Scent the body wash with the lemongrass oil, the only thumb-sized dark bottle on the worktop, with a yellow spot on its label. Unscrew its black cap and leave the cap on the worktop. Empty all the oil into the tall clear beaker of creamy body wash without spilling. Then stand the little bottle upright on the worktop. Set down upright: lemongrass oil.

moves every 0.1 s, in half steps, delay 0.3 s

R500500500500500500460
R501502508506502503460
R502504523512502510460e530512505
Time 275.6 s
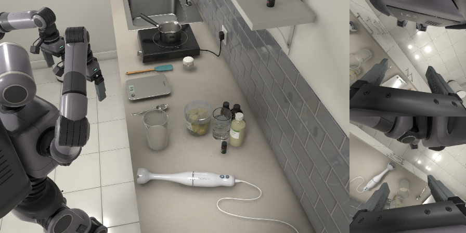C544 R423696480500600499417500556094e425676417 L381706531500600500417500556094e316673554

R506506548525506521500e548522506
R509508575539510531500
R513502590548514539480
R514494592549516543500
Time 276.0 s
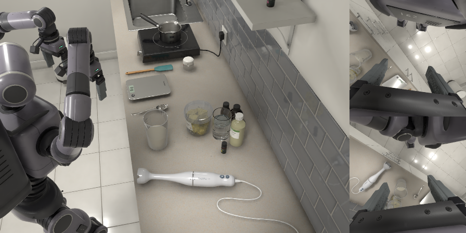C544 R423697484494600506418492557085e428677418 L381706531500600500417500556094e316673554

R521486589549520545500
R529478586549524547500
R538472582546526549500
R546468573542528548500
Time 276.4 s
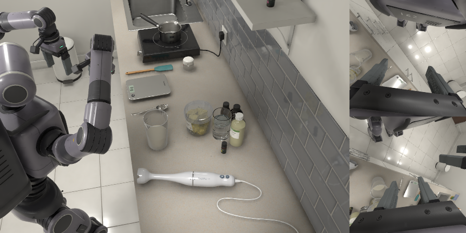C544 R426697503469586541434449555050e439684418 L381706531500600500417500556094e316673554

R557466567542532550500
R567468558540534550500
R579472548536534551500e526546492
R588476542534534551500
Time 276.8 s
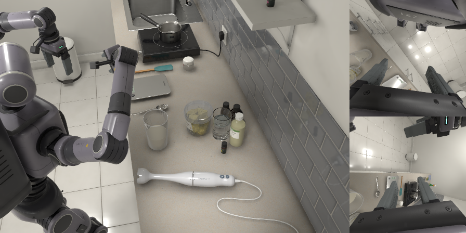C544 R435691521455552573470414542050e448694418 L381706531500600500417500556094e316673554

R598484533530536550500
R607494527529538552500
R613504518527540552500
R618516509523542553500
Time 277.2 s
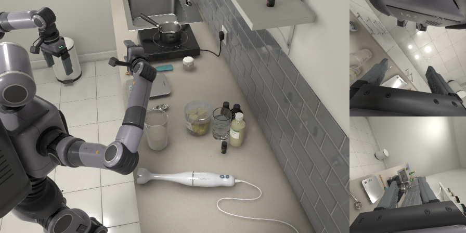C544 R453685531465513593515403520050e455705416 L381706531500600500417500556094e316672554

R622530499521542552500
R626544490522542550500
R623558481518544550500
R620572474515544551500
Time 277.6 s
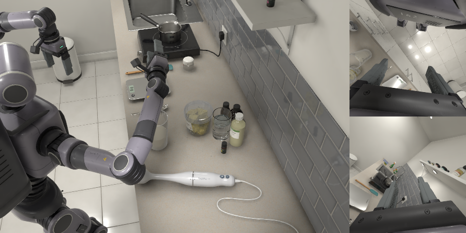C544 R478687535495487599554416491050e459716416 L381706531500600500417500556094e316673554

R611582469514544549500
R606598462512546549500e501536494
R593604453508544546500e499520494
R582612449506542546500e497498495
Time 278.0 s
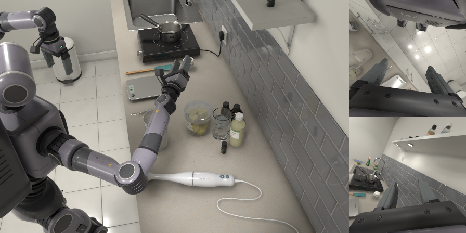C544 R505702530534480592574445460050e460726414 L381706531500600500417500556094e316673554

R569616443505542543500e497490495
R557626439503542543500
R544628435501542543500
R532634433497542542500
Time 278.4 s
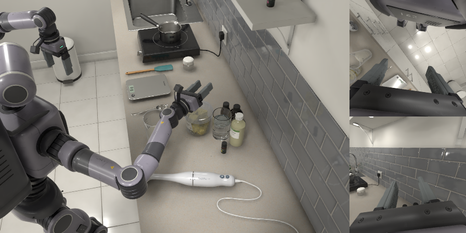C544 R525726520567493574570475434050e460731413 L381706531500600500417500556094e316673554

R521628437497540538500
R517626440496536534500
R518614454497528528500
R526596478497518518500
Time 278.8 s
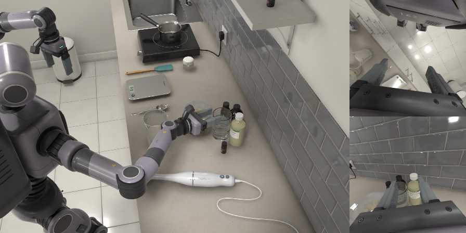C544 R534754506585518549551494414050e460731413 L381706531500600500417500556094e316673554

R527572495499508508500
R520540503500502502500
R510518504
R504506503
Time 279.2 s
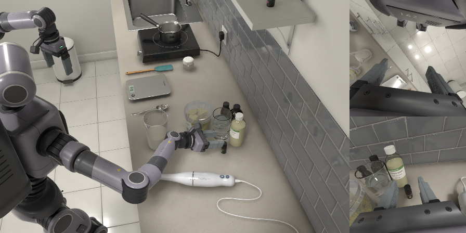C544 R539778498588534533535500406050e461741416 L381706531500600500417500556094e316673554

hold
hold
hold
hold
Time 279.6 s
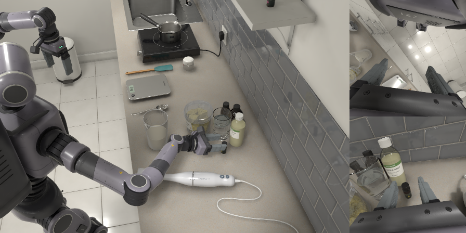C544 R541782499588534532534500406050e462747418 L381706531500600500417500556094e316673554

R502506502
R505514505
R510530510
R514542513
R515548517
R515548517
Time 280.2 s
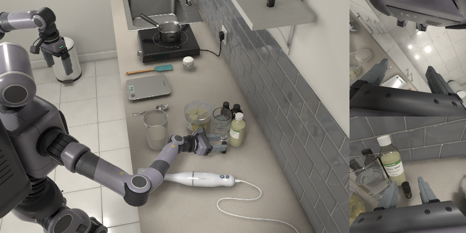C544 R542784500588534532535500406050e462749418 L381706531500600500417500556094e316673554

R512542512
R511532508
R508520503
R504512501
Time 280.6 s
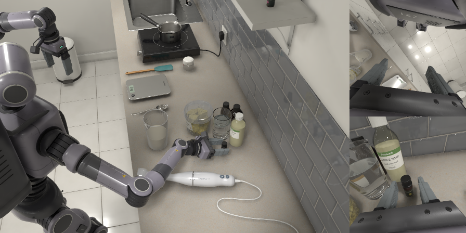C544 R545795503588534532535500406050e461759424 L381706531500600500417500556094e316673554

R502504500
hold
R500500500
hold
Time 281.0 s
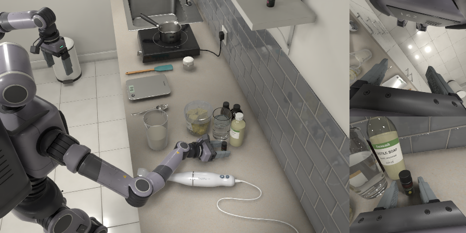C544 R546799504588534533535500406050e461763426 L381706531500600500417500556094e316673554

R500500500500500500460 L500500500500500500460
R500500500500500500460 L500500500500500500460
R500500500500500500460 L500500500500500500460
hold
R500500500500500500475 L500500500500500500471
hold
R500498500 L502500502
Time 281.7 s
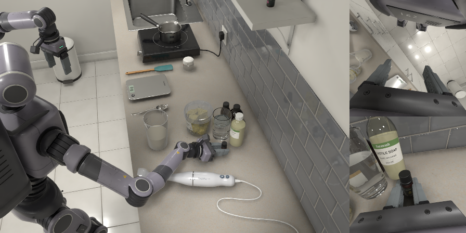C544 R546799504588534533535500406022e461764427 L381706531500600500417500556063e316673554

R498484500 L510502514
R496466499 L521504532500502500500
R494436497 L535506553500510500500
R492412497 L545508567500520498500
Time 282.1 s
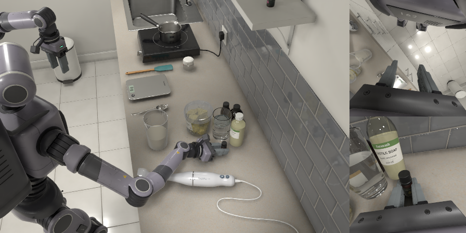C544 R546798504588534532535500406022e461763427 L381706531500600500417500556050e316673554

R490398498 L545512567500534498500e534528516
R490394498 L541516556500550498500e532528514
R490392498 L528520537501562496500e519524518
R488396500502498500500 L513522517501568496500
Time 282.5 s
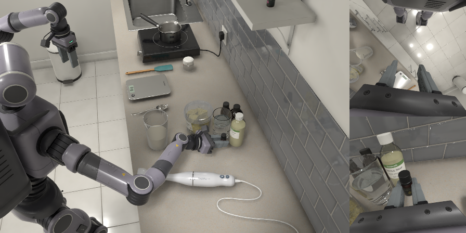C544 R545783504588534532535500406022e462756423 L389708543500600499424501565050e322677557

R486398510505496497500 L503522505501570494500
R483404527509490494500 L502524500501572494500
R474420565519478485500 L504526501501572494500e497518526
R462434601527464476500e506536525 L504528499503572496500e498520522
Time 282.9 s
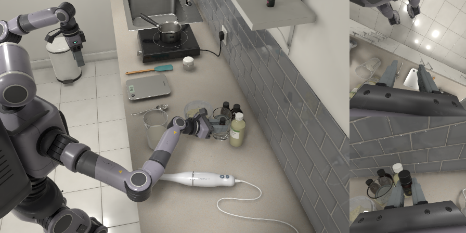C544 R542759504588534533535501406022e463745420 L394712550502600498462502593050e327683561

R443448618531456475500 L502528498503570494500e498520524
R426456619530452477500 L500528498503570494500e495522526
R409458616528448479500 L500528498503570494500e498524524
R400464608526446480500 L500526498503570494500e498524522
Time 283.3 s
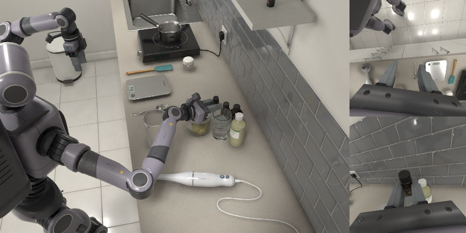C544 R535742520582516555554509416022e464748424 L395718550505600498517501599050e326687567

R389472598521444483500 L500526498505570495500
R377478590515444484500 L500526498505570493500
R369486576511444486500 L502526498505570493500
R360494569508442487500 L502528500505570493500e499526518
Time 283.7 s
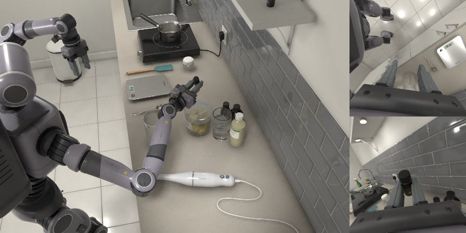C544 R514733545554491583584513447022e465758432 L395724550508600496565497576050e326692573

R360502557502442486500 L502528500505568493500e497524518
R354510547498440486500 L502528500507570493500e501526516
R356520534494442487500 L504526503508570491500e501528516
R354532523488442486500 L506526503508570491500e502528514
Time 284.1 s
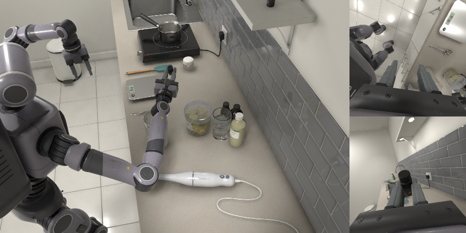C544 R484730562513479597599506488022e466758438 L396730550512599495594491531050e326698577

R354542513485442483500 L505526505510570492500e502530514
R358552501481444482500 L507526507510570492500e502528513
R360564490476444477500 L509528508510570492500
R365572480470444474500 L508528510510570492500
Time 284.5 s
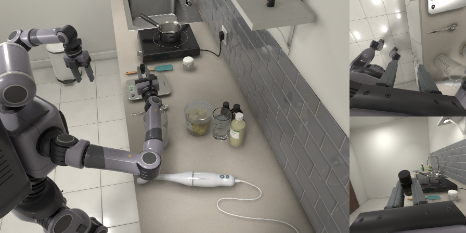C544 R451735568468485593595495532022e470748444 L397736550515599494596484478050e326705581

R382580469466448472500 L510526512510568490500
R397586462463452467500e497446550 L512528512512568490500
R417588455462458463500e493440554 L511540506514570492500
R439584455466464464500e489446551 L510552500513570494500
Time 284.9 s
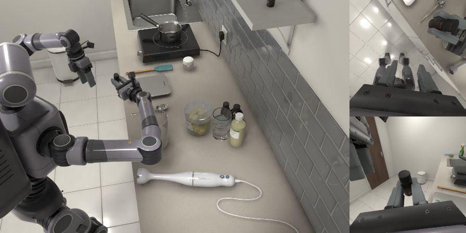C544 R421749565431511572571491570022e471739453 L399742552517598492570482431050e327712584

R460564462472474473500e489458541 L511554496513570494500
R478538478483486483500 L509548495513566494500
R490518490492492490500 L507536495511554496500
L505522497507538495500
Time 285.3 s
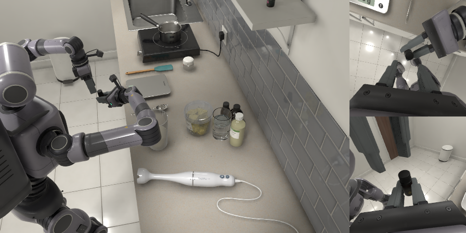C544 R404768555421546541545498589022e470727464 L401752553519598492523487404050e328719585

L502510498505520497500e498502502
L500502500502506500500e498494500
hold
hold
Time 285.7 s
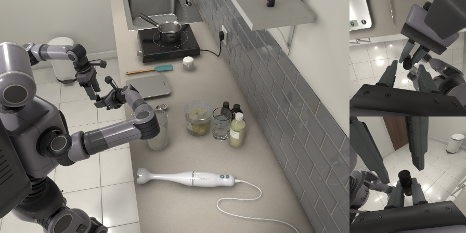C544 R403772553422554534540500592022e468723468 L403759553519598492487494401050e329724586

L502506498500502500500
L503512496500506498500
L505516497500508498500
L504516499502508500500
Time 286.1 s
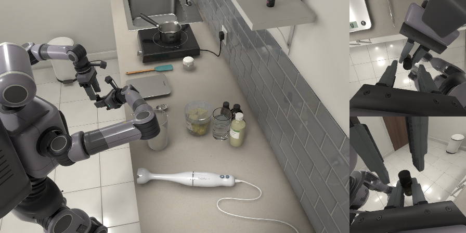C544 R403772553422553534540500592022e468723468 L403759553519598492486495401050e329724586

hold
hold
L500500500
hold
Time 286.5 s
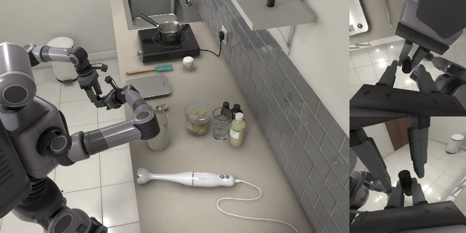C544 R403772553422553534540500592022e468723468 L403762552519598492480496402050e329726586

L500500500500500500460
L500500500500500500460
L500500500500500500460
L500500500500500500460
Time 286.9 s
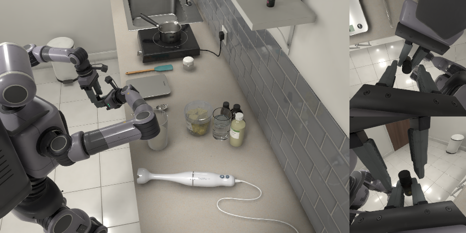C544 R403772553422553534540500592022e468723468 L403762552519598492480496402050e329726586

L498500498498502500479
hold
L498500498500498500500
R502500500502502500500 L500500498496480501500
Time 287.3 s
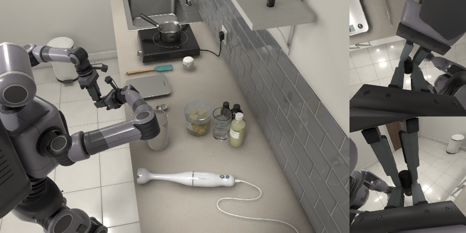C544 R402772553422553534540500592022e468723468 L404762552519598492480496402021e329726586

R502500502502506500500 L500500498491458505500
R502500502502510500500 L500498500485428505500
R502498502502512498500 L500498498481406507500e496492501
R502500502502512498500 L500498498480398509500
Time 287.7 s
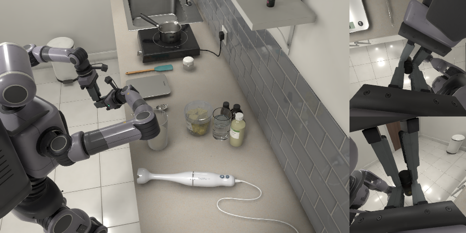C544 R402772552422553534540500592022e468724468 L403762552519598492489494401021e329726586

R502498502502512500500 L500498500480396509500
R502500502502510500500 L500500500480398509500e498492500
R500500502502510500500 L498500500478398508500
R500500500502508500500 L498498500480398509500e496486499
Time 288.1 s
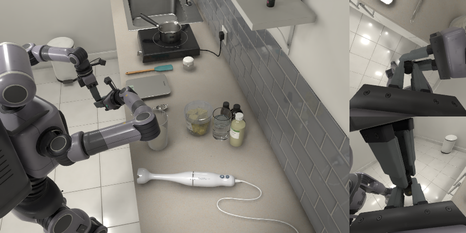C544 R403772553425553540547498588022e469723466 L403762552519598492556483419021e329725586

R502500500502508498500 L498498500480398509500
R502500500502510498500 L500500500480398509500
R502500500500510500500 L498500500478398510500e496488499
R502500500502510500500 L498498500478398510500
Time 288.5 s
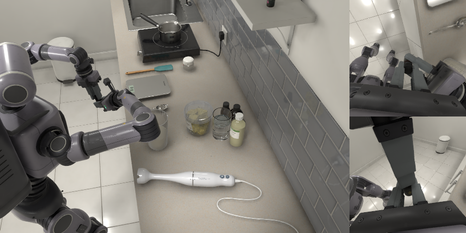C544 R402772553429553546553497585022e469722464 L403762552519598492597480485021e328723586

R504498503502510500500 L500498500480398509500
R504500501502508498500 L500498500480398509500
R502500500502508498500 L498500500480398511500e498488498
R502500500502510500500 L498498500478398510500
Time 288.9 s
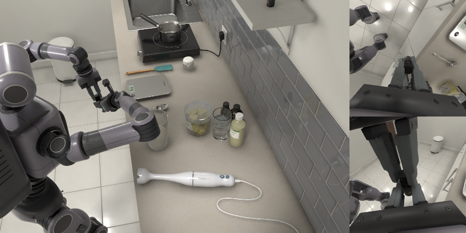C544 R403772553433552552559496580022e469720462 L403762552519598492579490560021e328720586

R502500500502510500500 L498498500478398508500e494484499
R502500502502510498500 L498500500480398509500
R502500502502510498500 L498498500480396511500
R502500500502510500500 L498498500478398508500e496484497
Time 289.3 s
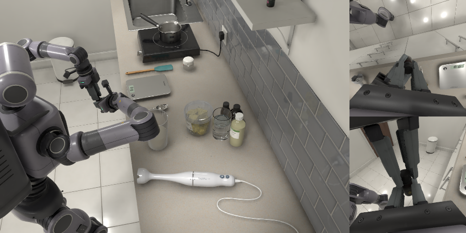C544 R403772553437552558565494576022e468718461 L404762552519598492514506599021e327718585

R502500500502508500500 L498498500478400508500
R502500502502508498500 L498498500480398509500
R502502502502510498500 L498498500478396508500e497482495
R502502500502510500500 L498498500478398508500
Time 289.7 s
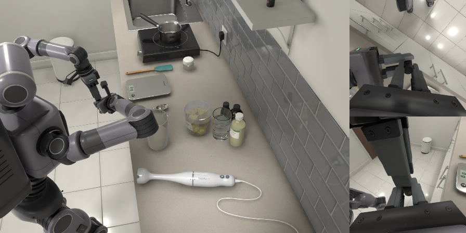C544 R403772553442551563570493571022e467714461 L403761552519598492440518578021e327714585

R502500500502510500500 L498498500478398508500
R502500500502510498500 L500498500478398508500e497480493
R502502502502508500500 L500498500480398509500
R500502500502508500500 L498498500480398509500
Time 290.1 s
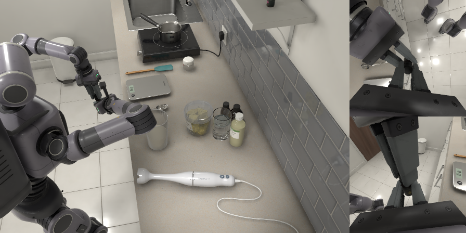C544 R403772554447551568575491566022e466710462 L403761552519598492402520509021e326711584

R500502500500510500500 L500498498478402508500
R500500500500508500500 L500496500485424505500e495480493
L500496500489448504500
R500500500500502498500 L498498500493464503500e493448472
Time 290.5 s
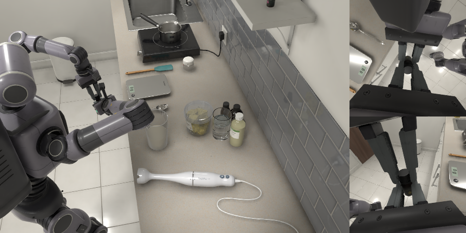C544 R403772554452550572579490560022e464705463 L403762552519598492424509436021e326707582

L498492502496480501500e490438466
L498482502e492462478
L500488502500500500500
hold
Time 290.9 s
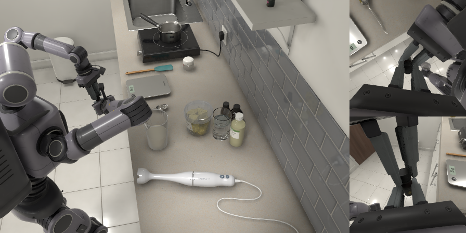C544 R404772554455550574581489557022e462702465 L403761552519598492453501412021e325700579

hold
L498498500
L498494502
L498486502
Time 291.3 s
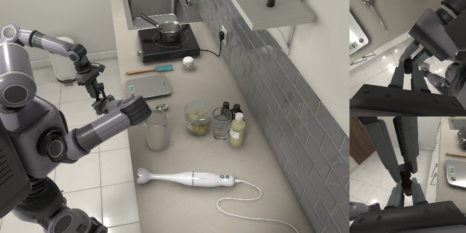C544 R404772554455551574581489557022e462702465 L403759552519598491454501411021e324695576

L496474501
R502500498 L498470502500502498500
R514494492500498502500 L514494500505516495500
R531484483498496502500 L535522498510536492500
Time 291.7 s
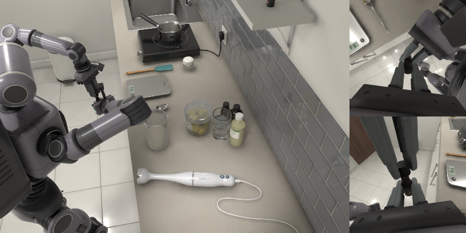C544 R403772554455551573581489557022e462702465 L402756553519598492454501411021e323695576

R558472470494494499500 L545536496516564489500
R579460457490490498500 L545538498523588486500e534538504
R588444452492486501500e518568385 L538546501531598487500e534538502
R599438446493486503500e517590391 L538556501534602490500e538544501
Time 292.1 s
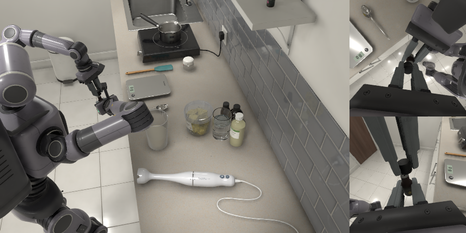C544 R409769551453552572580491559022e464704459 L407757552522597492437508423021e325696576

R603458445490488500500e507576428 L546538494531602487500e531540499
R599462446488488498500e500552453 L543534497531602485500e531540497
R595470448488486498500e497526473 L541534499533600485500e529538495
R596476448490486498500e498508487 L543536495535600486500e530538491
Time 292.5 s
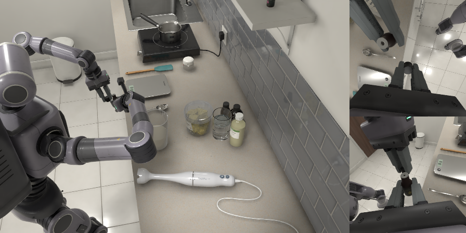C544 R429759540447557563574495567022e467716437 L417765552527596494404526490021e332705577

R594488450492484497500 L543536495537598488500e528536489
R594496452495484495500 L543534497539598489500e529536487
R590504453495484495500 L543534497539598489500e527538486
R581508457495484495500 L543536495539594489500e525534484
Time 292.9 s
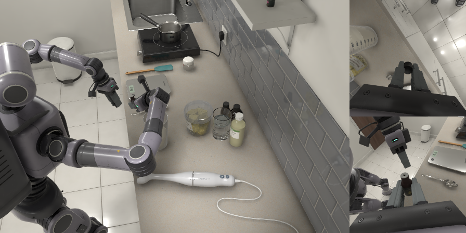C544 R450753529442562552567499574022e467724429 L426773551533594495429528564021e339714576

R560508468497488495500 L543536495532572489500
R538506482496492497500 L541538497522546490500
R516502493 L533548498511522494500
L525560498
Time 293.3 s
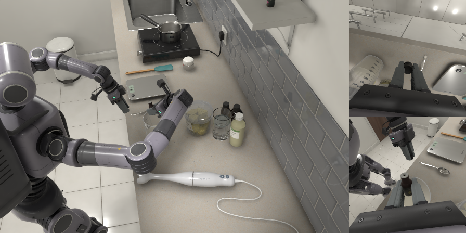C544 R469754518439566543558500582022e467723431 L436781550538593497492507599021e345722572

R500500502 L517560497
L512548500
L506536501
L502524500
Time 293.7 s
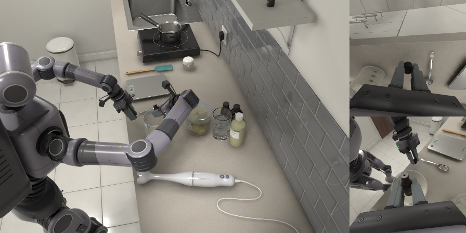C544 R472754517438567541556501583022e468722433 L443793550540591497507500600021e351730568

L500512500
L500514500
hold
hold
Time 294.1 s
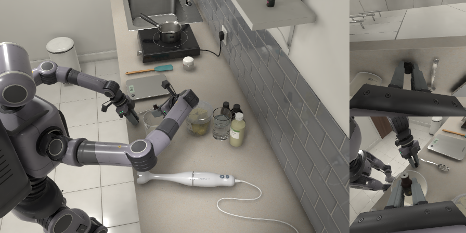C544 R472754517438567541556500583022e468722433 L444799550541591498507500600021e352736566

hold
hold
R504502501
hold
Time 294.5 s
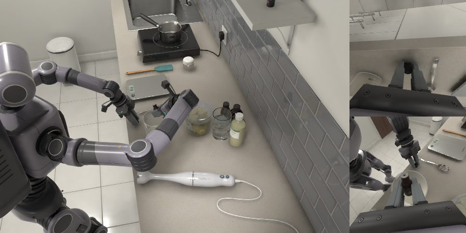C544 R472754517438567541556500583022e468722433 L444799550541591498507500600021e352736566

R504502503
hold
hold
R498504498491512506500 L500508500500500502515
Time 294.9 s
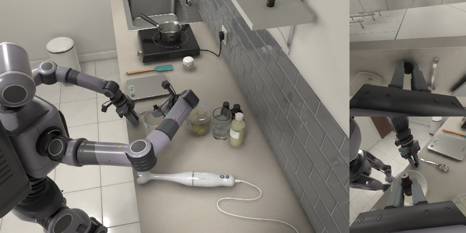C544 R472754517438567541556500583022e468722433 L444799550541591498507500600021e352736566

R495510493479524515500 L500502500e500494500
R492510488468534523500 L500500500e500494500
R488508486461542528500 Le498494502
R484504487458546529500e496516479
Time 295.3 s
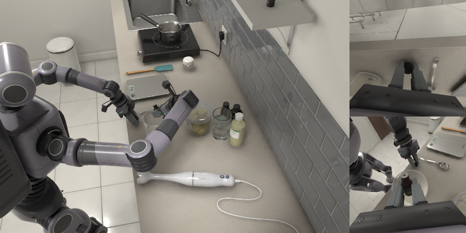C544 R472755516438567542561507579022e468723433 L444799550541591498507500600021e352736566

R484502489456548529500
R485498491456546529500
R487492494461542528500
R487490496465540526500
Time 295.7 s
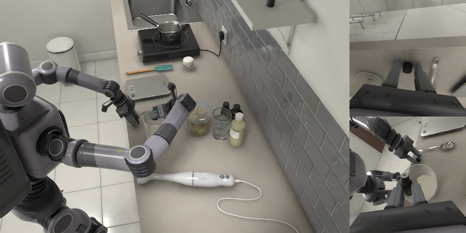C544 R469756514438567541577541549022e467724429 L444799550540591498507500600036e353735566

R488490498467536525500 L498498500
R488490500470532523500 L496492499
R489490502474530522500 L494484501
R489492502477528526500 L486470502
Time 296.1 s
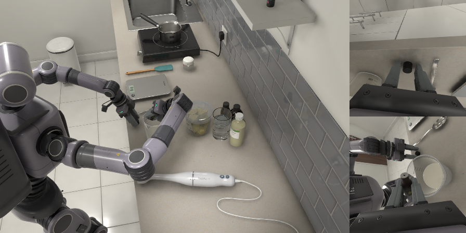C544 R466755512438567542576565508022e466726426 L444799550540591497507500600036e353735566

R489492502480526531500 L477458502
R491494505482526531500 L469446503e471454527
R493494505482524533500 L459440503e462448532
R493494505482522533500 L449436503e455450535
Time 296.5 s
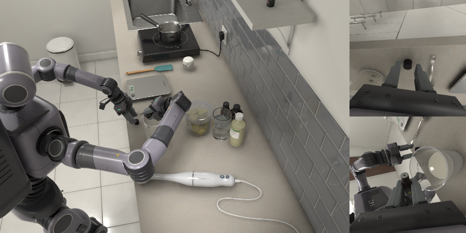C544 R463753513435563543560577478022e466726426 L442794550540591498507500600036e351733568

R495496507482522533500 L442434504e451452534
R497500508480522535500 L442436504e450458532
R497500506479520537500 L449444503e455464525
R499500506479520537500 L463458502e467472515
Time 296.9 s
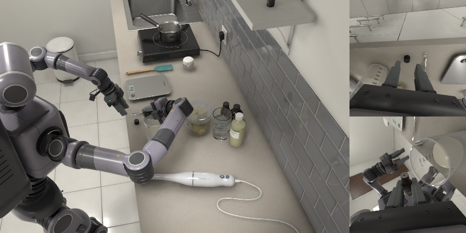C544 R462751514429553547534584457022e466727425 L432780551541591498507499600036e343722575

R501500508477520539500 L477476502e480484509
R503500509474518542500e505510509 L490490500e491494505
R505498509472516544500 Le496498501
R506498509470514545500
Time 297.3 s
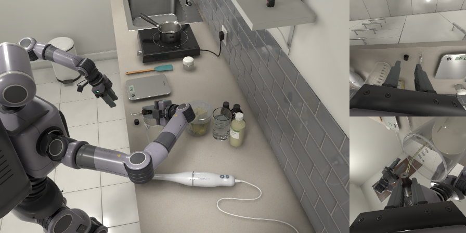C544 R461751515424540551502580440022e466728425 L422769551541591498507499600036e333714580

R506498509471514548500
R508502510469512549500
R511506508469508547500 L500500500
R510508510470506541500
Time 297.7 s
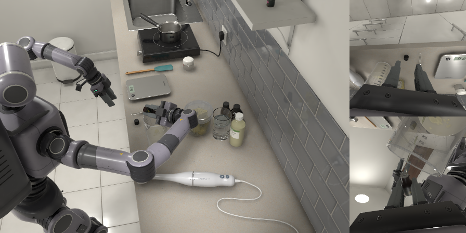C544 R462751518419525554469560426022e467729428 L421768551541591498507499600036e332713580

R508508510473506536500
R507508507477504526500
R505506505481502515500
hold
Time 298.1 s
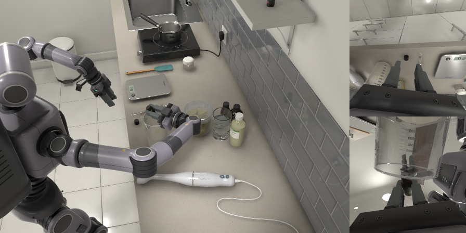C544 R465752520417509555449527418022e468730432 L421768551540591498507499600036e332713580

R500500500498500502500
hold
hold
hold
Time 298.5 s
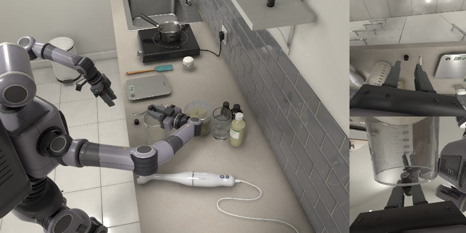C544 R466753521417507556445512417022e469730434 L421768551541591498507499600036e332713580

hold
hold
hold
hold
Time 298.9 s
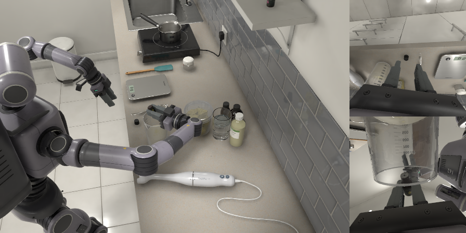C544 R465753521417507556445512417022e469730434 L421768551541591498507499600036e332713580

hold
hold
R498500500
hold
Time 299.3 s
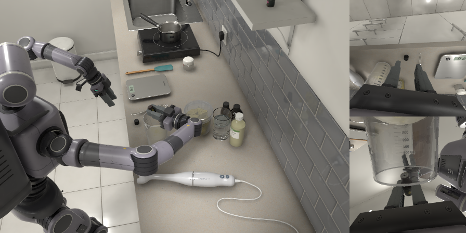C544 R465753521417507556445512417022e469730434 L421768551541591498507499600036e332713580

hold
hold
hold
hold
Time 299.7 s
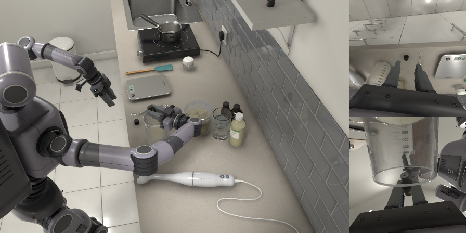C544 R465753521417507556445512417022e469730434 L421768551541591498507499600036e332713580

R497456493514498488500
R494420489532498477500
R488440486545496463500
R486478485555494453500
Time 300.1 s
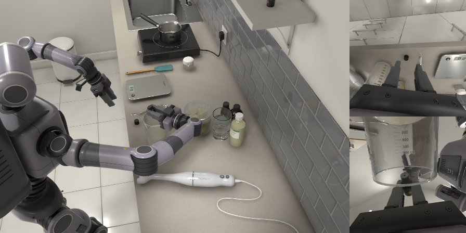C544 R465752520417507555446514417022e469730434 L421768551540591498507499600036e332713580

R489496484562490446500
R491502484565488442500
R492506486567486441500
R496508489569484441500
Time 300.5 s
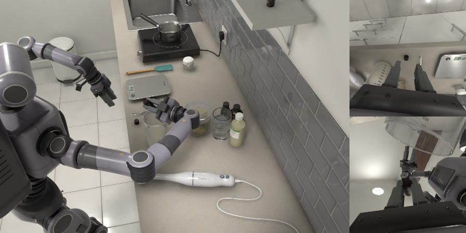C544 R463742517418511556460558429022e467730428 L421768551540591498507499600036e332713580

R500510490567484443500
R501510492567482443500
R505508497567480443500e498492502
R510510502567478441500
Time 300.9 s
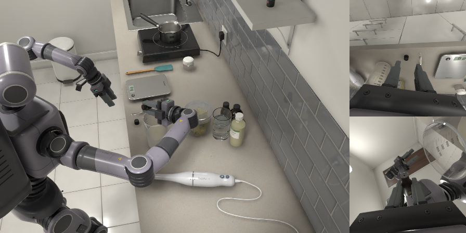C544 R462743514418519554502595469022e466732425 L421768551541591498507499600036e332713580

R513506506567476441500
R515506507567474443500
R517502509562474446500
R516500503554480449500
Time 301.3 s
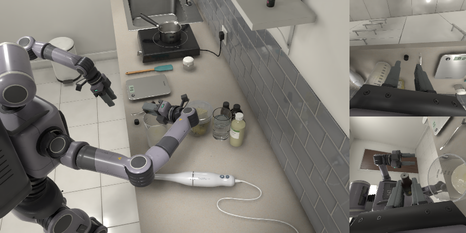C544 R463745514420527553544587522022e466731425 L421768551541591498507499600036e332713580

R517502458537500462500
R520506408521520473500
R522508386514528480500
R521512390514528480500
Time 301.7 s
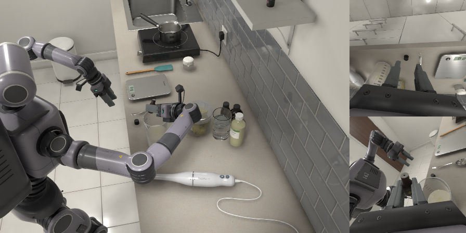C544 R467746514424535554564546561022e467731427 L421768551541591498507500600036e332713580

R520522398511526482500e422554415 L500500502498500500500
R521534402509526483500e423554432
R520550408511524486500
R517564414509522485500
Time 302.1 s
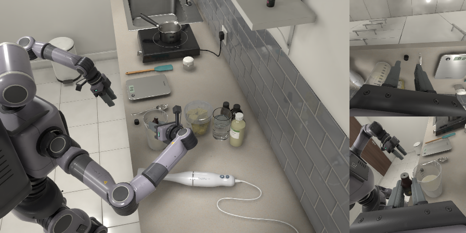C544 R472748490443538573582527550022e453740404 L421768551541591498507500600036e332713580

R516574422506520487500
R515586427506518487500e435538474
R516592434508518487500e442540484
R515594438508518489500e451538491
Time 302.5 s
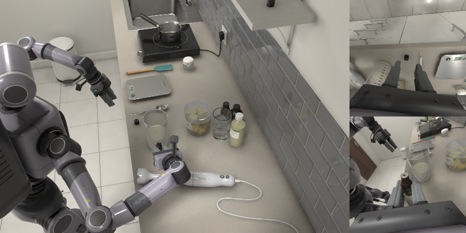C544 R476760470462538585593513535022e436750390 L421768551541591497507500600036e332713581

R512590445506514491500e462534497
R509584459503510492500e477530502
R506574477501506496500e489526506
R502560490
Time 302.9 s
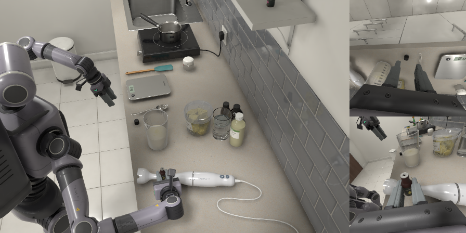C544 R479780456477535591597503523022e423759386 L421768551541591497507500600036e332713581

R500544498
R500526500
R500514500
R500508500
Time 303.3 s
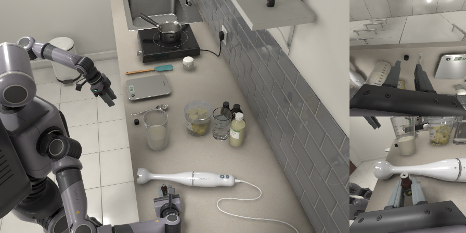C544 R480796451482534592598500520022e420765387 L421768551541591497507500600036e332713581

hold
hold
R500502500500500500528
R500500500
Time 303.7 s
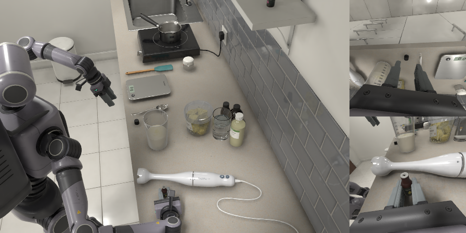C544 R480798451482534592598500519022e420766388 L421768551541591497507500600036e332713581

hold
hold
hold
R500498500
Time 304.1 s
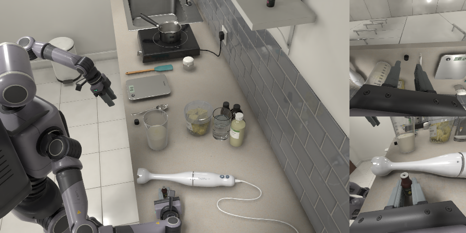C544 R480798451482534592598500520037e420766388 L421768551541591497507500600036e332713581

R501494492
R503486482
R506470467
R510454457
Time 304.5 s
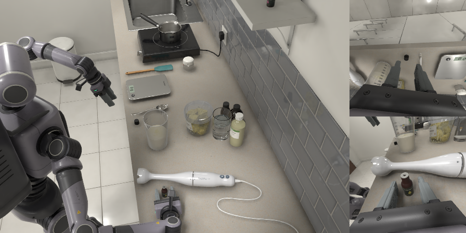C544 R480798451482534592598500520050e420766388 L421768551541591497507500600036e332713581

R511434451
R508420453
R508414455e503474492
R507416459
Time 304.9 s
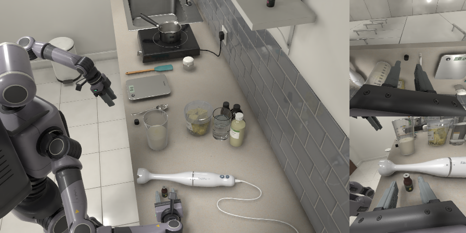C544 R482790443482534592598500519050e420763387 L421768551541591497507500600036e332713581

R505438470
R503460482
R501482492
R500496498
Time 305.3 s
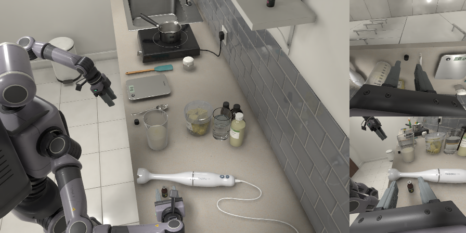C544 R484772433482534592598500519050e421756384 L421768551541591497507500600036e332713581

R500500500
hold
hold
hold
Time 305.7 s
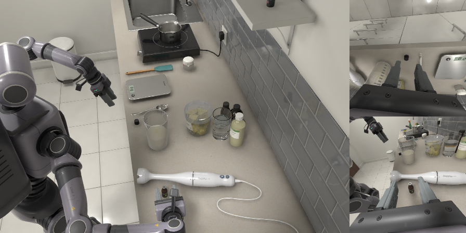C544 R484768432482534592598500519050e422754384 L421768551541591497507500600036e332713581

hold
hold
hold
hold
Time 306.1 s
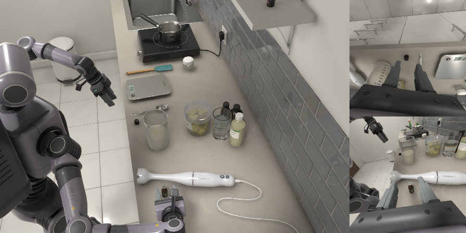C544 R484768432482534592598500519050e422754384 L421768551541591497507500600036e332713581

hold
hold
hold
hold
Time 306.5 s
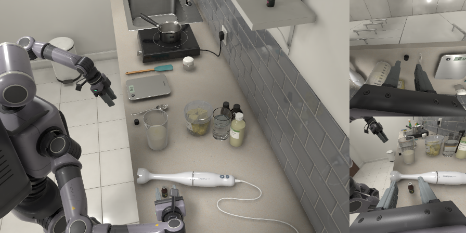C544 R484768432482534592598500519050e422754384 L421768551541591497507500600036e332713581

hold
hold
hold
hold
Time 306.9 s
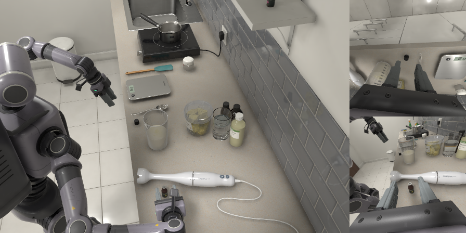C544 R484768432482534592598500519050e422754384 L421768551541591497507500600036e332713581

done
